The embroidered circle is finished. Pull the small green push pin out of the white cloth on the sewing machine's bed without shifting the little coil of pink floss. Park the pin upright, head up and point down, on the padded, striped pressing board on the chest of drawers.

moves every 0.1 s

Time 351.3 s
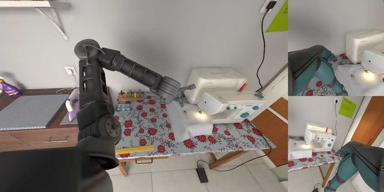C542 R619586228496593538563473573096t515488623i521606624m504606625r487607622e549601149 L550592353549587509496513401096t515512623i521394624m504394625r487393622e443538358

hold
Lm500502500
Li498500500m500519499r500511501
Li496500500m500544485r500542494
Li495500500m502555462r502563467
Lm502540457r503550448
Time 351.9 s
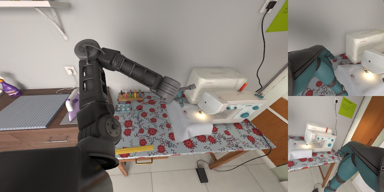C542 R619586228496593538563473573096t515488623i521606624m504606625r487607622e549601149 L550592353549587509496513401076t515512623i517395624m505448599r488450602e443538358

Li498500500m502517470r502522456
Lm501504487r501502478
Lm500501494r500500492
Lt500499500i500501500m500500495
L503503502501502501500t500488501i500511501r500500498
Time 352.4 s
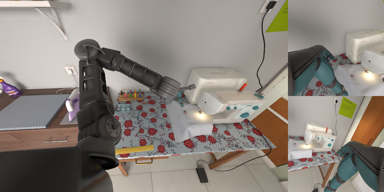C542 R619586228496593538563473573096t515488623i521606624m504606625r487607622e549601149 L550592353549587509495513401069t515511623i515396624m506457575r490460567e443538358

L506508506502505503500t500485501i500513501
L512514511504508506500t500487499i500515495
L517520515506512508500t500489492i500514487
L519524517507514509500t500487484i500513483
L520524517508515509500t501490485i501510488
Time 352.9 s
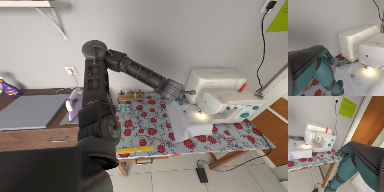C542 R619586228496593538563473573096t515488623i521606624m504606625r487607622e549601149 L558602359540591509475520405033t516487613i516422610m506456574r490460566e448539360

L520524518508515509500t501489490i501510495
L520525517508515509500t501489496i501511499
L520525517507514509500t501491498i502512500
L520524517507514509500t501491499i501511500
L520524517508515509500i501505500
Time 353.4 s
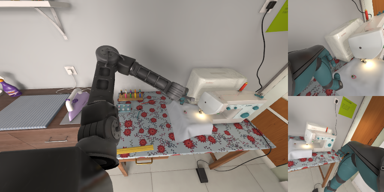C542 R619586228496593538563473573096t515488623i521606624m504606625r487607622e549601149 L568614368526596512448525418010t517473606i518438608m506457574r490460566e457545365

L520525517508515509500t500495500i500504500
L519526516507514509500t500494500
L519525515507514509500t500502499i501504498
L519526514508515509500t501493496i502512494m500500498r500500498
L519527514508515509500t500498500i500501500m500500501r500501500
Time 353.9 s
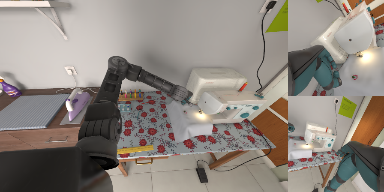C542 R619586228496593538563473573096t515488623i521606624m504606625r487607622e549601149 L578628377514597520425524439000t518466604i519447605m506457573r490460565e465558369

L517526511507514508500i499497502m500500501r500500501
L513522510506511506500i499496503r500500501
L510519508505509505500t500500501i500497501
L509520507505509506500
L511525506506512507500t500499500i500499500
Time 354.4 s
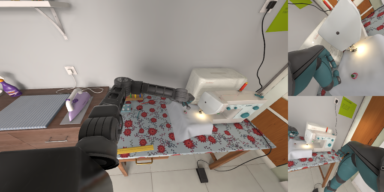C542 R619586228496593537563473573096t515488623i521606624m504606625r487607622e549601149 L583639382506596527412518456001t517465606i519441608m506457574r490460566e467588369

L512529507507513508500
L510531506505509506500
L508528505503505503500
L505523504
L504516504
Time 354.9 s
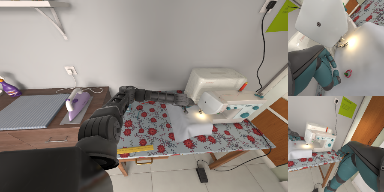C542 R622586228496593538563473573096t515488623i521606624m504606625r487607622e551601149 L590653385503594533406514468001t517465606i519441608m506457574r490460566e475601366

L502509502500500500500
hold
hold
L499501500497500499500
L498502499494500498500
L497505499490500497500
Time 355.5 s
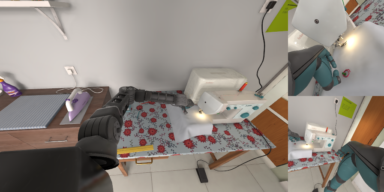C542 R622586228496593538563473573096t515488623i521606624m504606625r487607622e551601149 L590655385504596529406514468001t517465606i519441608m506457574r490460566e475602366

L497507498488500497500
L498508500486500496500
L499508501487500496500
L499508502489500497500
L499507501492499498500
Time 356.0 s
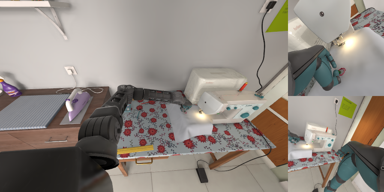C542 R619586228496593538563473573096t515488623i521606624m504606625r487607622e549601149 L587659384510599508407512465001t517465606i519441608m506457574r490460566e470600366

L500506500495500498500
L500506500498500499500
hold
L500502500
hold
hold
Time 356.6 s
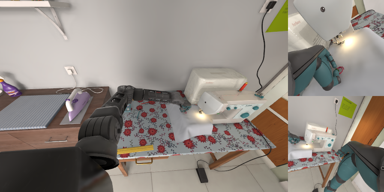C542 R619586228496593538563473573096t515488623i521606624m504606625r487607622e549601149 L587662384512599503407512464001t517465606i519441608m506457574r490460566e470600366

hold
Lt500496500i500505500
hold
Li500505500
Lt500502500i500501500
Lt501500498i501502498m500500499r500500499
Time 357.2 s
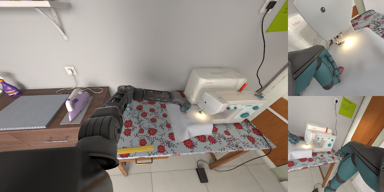C542 R619586228496593538563473573096t515488623i521606624m504606625r487607622e549601149 L587662384512599503407512464000t517463606i519445608m506457574r490460566e470600366

Lt501498498i501503498m500500497r500500497
Lm500500497
Lt500496499i500504498m500500497r500500497
Lm500500497r500500497
Li501505498m500500497
Lt500497499i501504498m500500497r500500497
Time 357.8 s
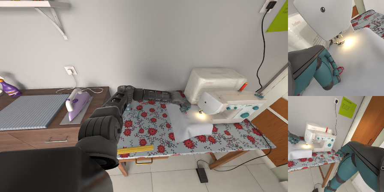C542 R619586228496593538563473573096t515488623i521606624m504606625r487607622e549601149 L587662384512599503407512464000t518462606i519445608m506457569r490460561e470600366

L499500500t500499500i500503499m500500497r500499498
L499498500t500499499m500499498
L500496500m500499500r500499500
L500495500m500500501
L500495500t500498500i501503498
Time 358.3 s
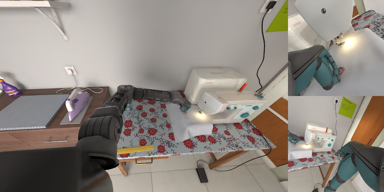C542 R619586228496593538563473573096t515488623i521606624m504606625r487607622e549601149 L587660384511599503407512464000t518462605i519447607m506456567r490459559e470600366

Lt500497500i500502499m500500499
Lt500497499i500503499r500499499
Lt501497498i501504498m500499498r500499498
Lm500499498r500499498
Lt501497499m500500498r500499498
Lt500498499i500502499m500501500r500501500
L500500499t500501500i500497500m500501505r500502504
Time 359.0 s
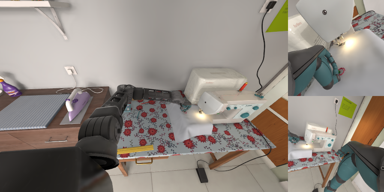C542 R619586228496593538563473573096t515488623i521606624m504606625r487607622e549601149 L587660384511599503407512464000t518460605i520449607m506456564r490457557e469599367

Lt500504501i499494501m500502508r500501505
Lt500504501i499493501m500500505r500501506
L500501500m500499505r500501505
Lm500500502r500501504
L500503500m500500502
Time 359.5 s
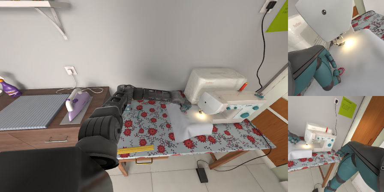C542 R619586228496593538563473573096t515488623i521606624m504606625r487607622e549601149 L587660384511599503407512464000t518464606i519441608m507457573r490460565e469599366

L500504500m500500501
L500504500
L500503500
L500502500
hold
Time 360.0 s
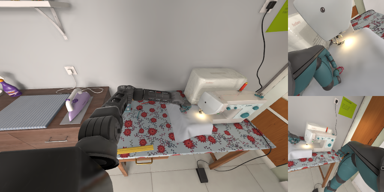C542 R619586228496593538563473573096t515488623i521606624m504606625r487607622e549601149 L587662384512599503407512464001t518464606i518441608m507457574r490460566e470600366

hold
L501501499t500496500i501505500
hold
Li500505500
Lt500502500i500501499
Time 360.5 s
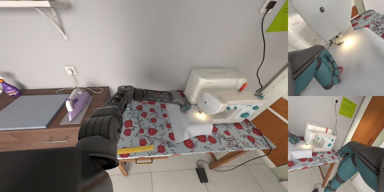C542 R619586228496593538563473573096t515488623i521606624m504606625r487607622e549601149 L587662384512599503407512464000t518462607i519445609m507457574r490460566e470601366

Lt500499499i500503498m500500499r500500499
Lt500498498m500500497r500500497
Lt500496498i500504498
Lm500500497r500500497
Lm500500497r500500497
Li501504498m500500497
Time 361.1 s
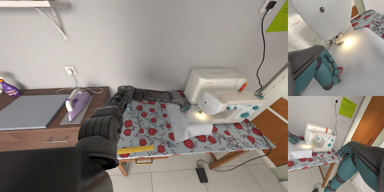C542 R619586228496593538563473573096t515488623i521606624m504606625r487607622e549601149 L587662384512599503407512464000t517462606i519445608m507456570r490460562e470601366

Lm500500497r500499497
Lm500500497
hold
hold
L499499500
L499497500
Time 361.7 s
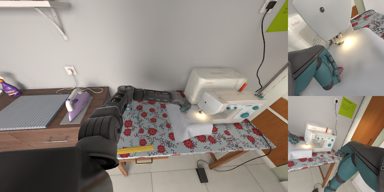C542 R619586228496593538563473573096t515488623i521606624m504606625r487607622e549601149 L587662384511599503407512464000t518462606i519445608m507456566r490459559e470601366

L500495500
L500494500t501496498i501506497m500499499r500499499
hold
Li501507496m500499498r500499498
Lr500499498
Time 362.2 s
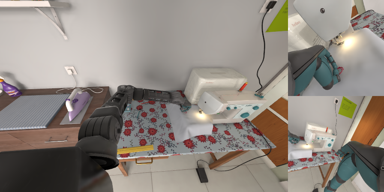C542 R622586228496593538563473573096t515488623i521606624m504606625r487607622e551601149 L590661384511599503407512464000t518460605i519446609m507455564r490458558e473600367

hold
Lt500498500
hold
hold
Lt500497499i501504498m500500499
hold
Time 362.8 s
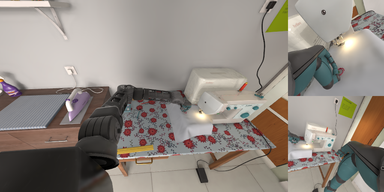C542 R619586228496593538563473573096t515488623i521606624m504606625r487607622e549601149 L587660384512599503407512464000t518459605i519449608m507455563r490457556e470599366

hold
Lt500499500i500500499m500501503r500501502
L500500501t500503501i499495500m499500507r500503506
Lt500505501i499493500m499501510r500502506
Lm500500508r500501506
L500501500r500500505
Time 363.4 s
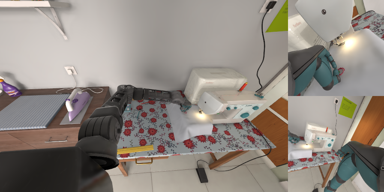C542 R619586228496593538563473573096t515488623i521606624m504606625r487607622e549601149 L587660384512599503407512464000t518463606i519442608m506457572r490460563e470599366

Lm500500502
L500502500
L500503500
hold
hold
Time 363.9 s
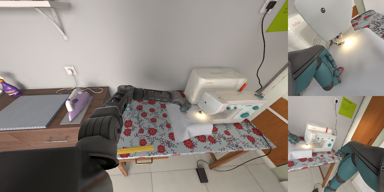C542 R619586228496593538563473573096t515488623i521606624m504606625r487607622e549601149 L587661384511599503407512464000t518464606i519441608m506457574r490460566e470600366

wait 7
Lt499496500i500505500
hold
Lt500496500i501505500
Lt500501500i500501500
Lt501500499i501502498m500500499r500500498
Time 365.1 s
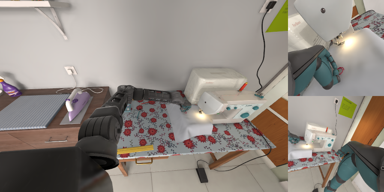C542 R619586228496593538563473573096t515488623i521606624m504606625r487607622e549601149 L587661384512599503407512464000t517462607i519445609m506457574r490460566e470600366

Li500502498m500500497r500500497
Lt500498499i500502499r500500497
Lm500500497r500500498
Lr500499498
hold
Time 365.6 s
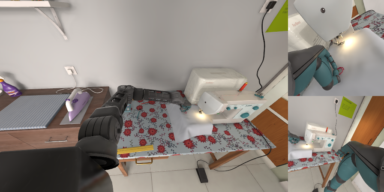C542 R619586228496593538563473573096t515488623i521606624m504606625r487607622e549601149 L587661384511599503407512464000t517463606i519445608m506456570r490459562e470600366

Lm500500499
L500499500
L500498500
L500497500
L500495501
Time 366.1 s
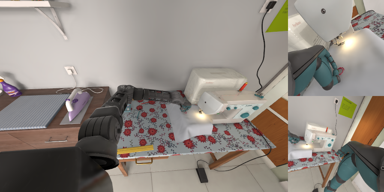C542 R619586228496593538563473573096t515488623i521606624m504606625r487607622e549601149 L587661384512599503407512464000t517463606i519445608m506456569r490459562e470600366

L500494501
L500493500
L500494500
L500496500
hold
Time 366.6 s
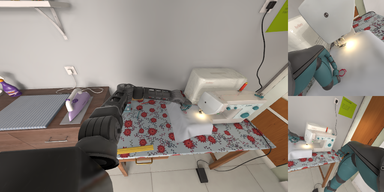C542 R619586228496593538563473573096t515488623i521606624m504606625r487607622e549601149 L587658384511599503407512464000t517463606i519445608m506456569r490459562e469598367

hold
L500490500
L500478500
L500462502502498501500
L497454503504496502500
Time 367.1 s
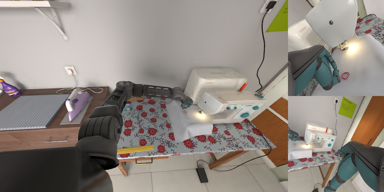C542 R619586228496593538563473573096t515488623i521606624m504606625r487607622e549601149 L587649384511599504408512463000t517463606i519445608m506456569r490459562e469593368

L490450507506494503500
L483453511507494503500
L477457515507494503500e491416499
L473459517506494503500e489423492
L469461520506493503500
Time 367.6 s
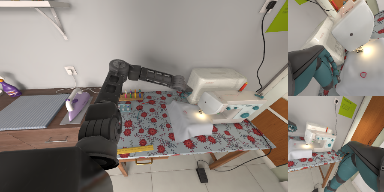C542 R619586228496593538563473573096t515488623i521606624m504606625r487607622e549601149 L578626390505598517411513456000t517463606i519445608m506456569r490459562e465559369

L467463520506494504500
L467465520506494504500
L468466520506494503500
L471469518506494503500
L475472516505495503500
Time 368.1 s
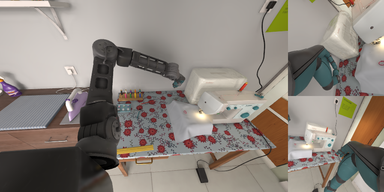C542 R619586228496593538563473573096t515488623i521606624m504606625r487607622e549601149 L561608401498596528416513448000t517463606i519445608m506456569r490459562e455537361

L481479512504496502500
L486484509503497501500
L492492505
L497497502
L500500500500500501500
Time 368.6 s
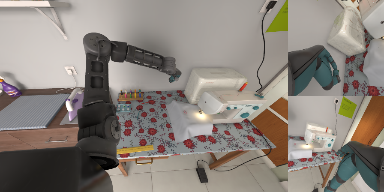C542 R619586228496593538563473573096t515488623i521606624m504606625r487607622e549601149 L555601405495595532418514445000t517463606i519445608m506456569r490459562e452532357

hold
hold
hold
B497500500
B492500500
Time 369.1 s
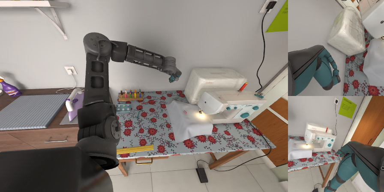C542 R619586228496593538563473573096t515488623i521606624m504606625r487607622e548601149 L555601405494595532418514445000t517463606i519445608m506456569r490459562e452532357

B487500500
B481500500
B475500500
B470501500
B465501500
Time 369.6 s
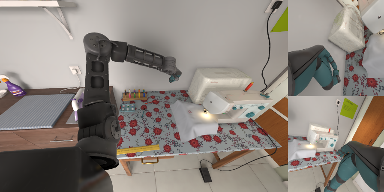C541 R621583228495593537562473574096t515488623i521606624m504606625r487607622e553598148 L555598404494595532418513444000t517463606i519445608m506456569r490459562e454530356

B459500499
B454500499
B450500500
B446500500
B442501500
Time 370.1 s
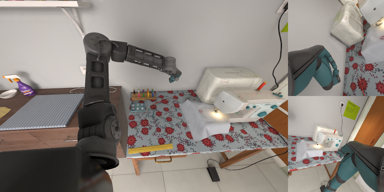C541 R615589231496593538563473573096t515488623i521606624m504606625r487607622e547604152 L550604408494595532418514444000t517463606i519445608m506456569r490459562e450535360

B439501499
B435500500
B432500500
B429501500
B427501499
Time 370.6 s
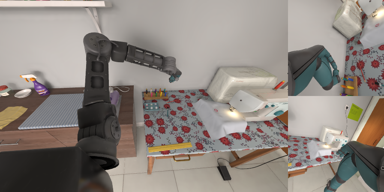C542 R615587227496593538563473573096t515488623i521606624m504606625r487607622e548601148 L551601404494595532418513445000t517463606i519445608m506456569r490459562e452533357

B425500499
B424500499
B423501500
B422501500
B422500500
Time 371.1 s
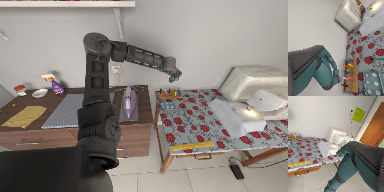C542 R613586230496593538563473573096t515488623i521606624m504606625r487607622e546601151 L550601407494595532417514445000t517463606i519445608m506456569r490459562e451532361

B422500499
B423500499
B424500499
B426500500
B427500500
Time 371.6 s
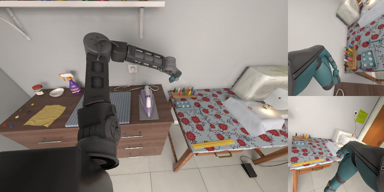C541 R617584227495593538562473573096t515488623i521606624m504606625r487607622e550599148 L551599404494595532418513444000t517463606i519445608m506456569r490459562e453530356

B429500500
B432501499
B436501499
B439500500
B442499500
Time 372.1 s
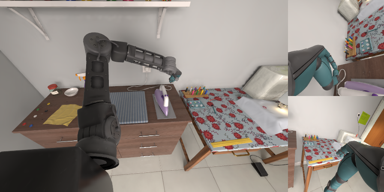C541 R616587229495593538562473573096t515488623i521606624m504606625r487607622e549602149 L551602405494595532418514444000t517463606i519445608m506456569r490459562e452533357

B446500500
B451500499
B456500500
B460500500
B465500500
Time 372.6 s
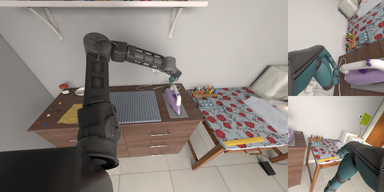C542 R615585228496593538563473573096t515488623i521606624m504606625r487607622e545600149 L551600405494595532418513445000t517463606i519445608m506456569r490459562e450531359

B471500499
B476500500
B481500500
B487500500
B493500500
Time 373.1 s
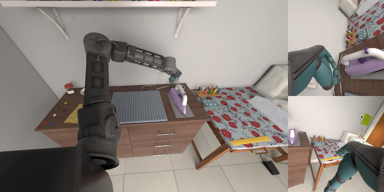C541 R619585229495593538562473573096t515488623i521606624m504606625r487607622e550600150 L553600406494595532418513444000t517463606i519445608m506456569r490459562e452531358

hold
hold
hold
hold
hold
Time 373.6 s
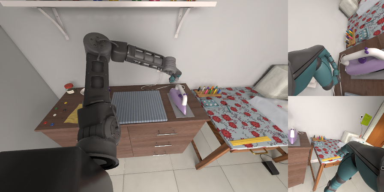C541 R619585229495593538562473574096t515488623i521606624m504606625r487607622e549600150 L554600406494595532418514444000t517463606i519445608m506456569r490459562e451531358

L492505499499500499500
L482511499497500498500
L471518498495501497500
L463524498494501496500
L459526498493501496500
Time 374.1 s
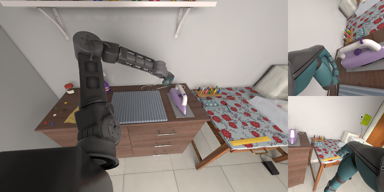C541 R619585229495593538562473574096t515488623i521606624m504606625r487607622e549600150 L541608405499597525418514444000t517463606i519445608m506456569r490459562e443530355

L459527498493501496500
L460527498493501496500
L461529498493501496500
L464532498493501496500
L467535499493501496500
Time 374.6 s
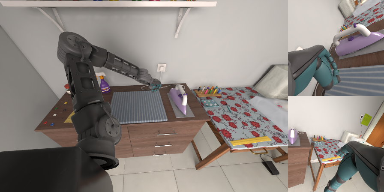C541 R619585229495593538562473573096t515488623i521606624m504606625r487607622e549600150 L522623404506599513418513444000t517463606i519445608m506456569r490459562e432529349

L475539499493501496500
L482542499493501497500
L491540499
L497534499
L501525499500500500500
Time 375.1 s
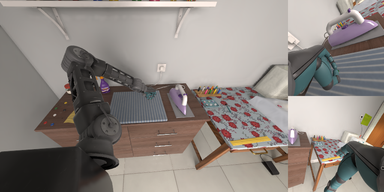C541 R619585229495593538562473574096t515488623i521606624m504606625r487607622e549600150 L516643403510599506418512444000t517463606i519445608m506456569r490459562e427542354

L501517499
L500509500
L500503500
hold
hold
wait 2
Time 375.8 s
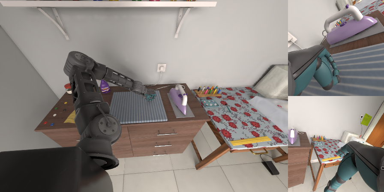C541 R619585229495593538562473574096t515488623i521606624m504606625r487607622e549600150 L516646403510599506418512444000t517463606i519445608m506456569r490459562e425548356

L500502500
L500504500
L500505500
L500505500
L500505500
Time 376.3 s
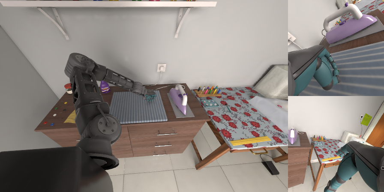C541 R619585229495593538562473574096t515488623i521606624m504606625r487607622e549600150 L516648403510599506418512444000t517463606i519445608m506456569r490459562e425549356

L500505500
L500505500
L500505500
L500504500
L500503500
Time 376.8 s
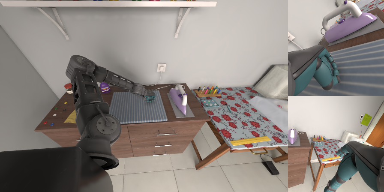C541 R619585229495593538562473574096t515488623i521606624m504606625r487607622e549600150 L516650403510599506418512444000t517463606i519445608m506456569r490459562e424552357

L500503500
L500503500
L500502500
L500500500
hold
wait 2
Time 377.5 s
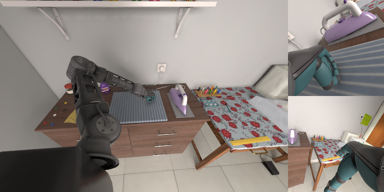C541 R619585229495593538562473574096t515488623i521606624m504606625r487607622e549600150 L516651403510599506418512444000t517463606i519445608m506456569r490459562e424553357

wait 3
Lt500499500i500501500
Lt500501500i500499500
L500500499t500503500i500497500
Lt500506500i499494500
Lt499515500i498484499m500500502r500501502
Li498483500r500501503
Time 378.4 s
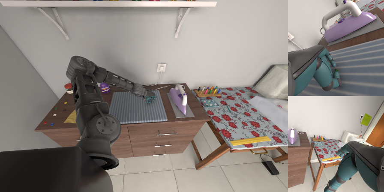C541 R619585229495593538562473574096t515488623i521606624m504606625r487607622e549600150 L516651403510599506418512444013t517473606i517434608m506457570r490459563e424553357

Lt500511501m500500502r500501503
Lt500505500i499495500m500500503r500500502
hold
Lm500500502r500500501
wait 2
L500499500
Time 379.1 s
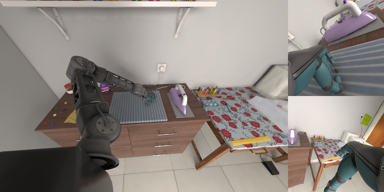C541 R619585229495593538562473574096t515488623i521606624m504606625r487607622e549600150 L516651403510599506418512444024t516480606i516426608m506457574r490460566e424553357

L500497501
L500493501
L500488500
L501479498503499502500
L501471497507498504500
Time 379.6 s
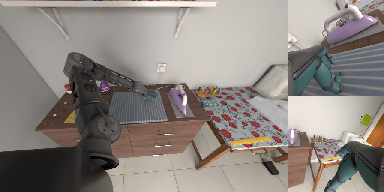C541 R619585229495593538562473573096t515488623i521606624m504606625r487607622e549600150 L516644403508599509418512443024t516480606i516426608m506457574r490460566e424549356

L500464492510497506500
L498461487512496508500
L497464485513496508500
L497470486511496506500
L498479489508497505500
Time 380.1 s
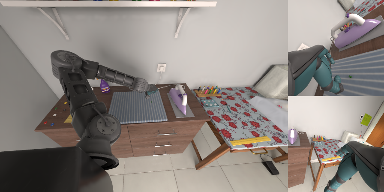C541 R619585229495593538562473574096t515488623i521606624m504606625r487607622e549600150 L514626397496596529421514440024t516480606i516426608m506457574r490460566e417544349

L499485492505498504500
L500492496
Le497501499
hold
hold
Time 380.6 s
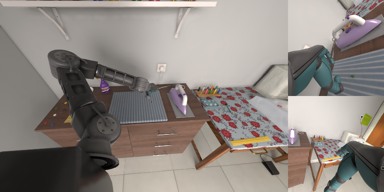C541 R619585229495593538562473574096t515488623i521606624m504606625r487607622e549600150 L514623396493595532421514440024t516480606i516426608m506457574r490460566e417543348

hold
hold
hold
hold
hold
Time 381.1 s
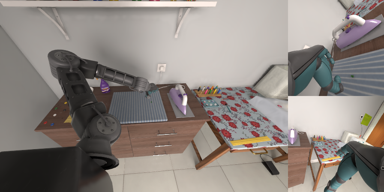C541 R619585229495593538562473574096t515488623i521606624m504606625r487607622e549600150 L514623396493595532421514440024t516480606i516426608m506457574r490460566e417543348

hold
hold
hold
hold
hold
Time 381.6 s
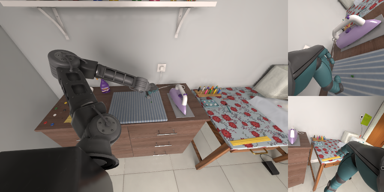C541 R619585229495593538562473574096t515488623i521606624m504606625r487607622e549600150 L514623396493595532421514440024t516480606i516426608m506457574r490460566e417543348

done
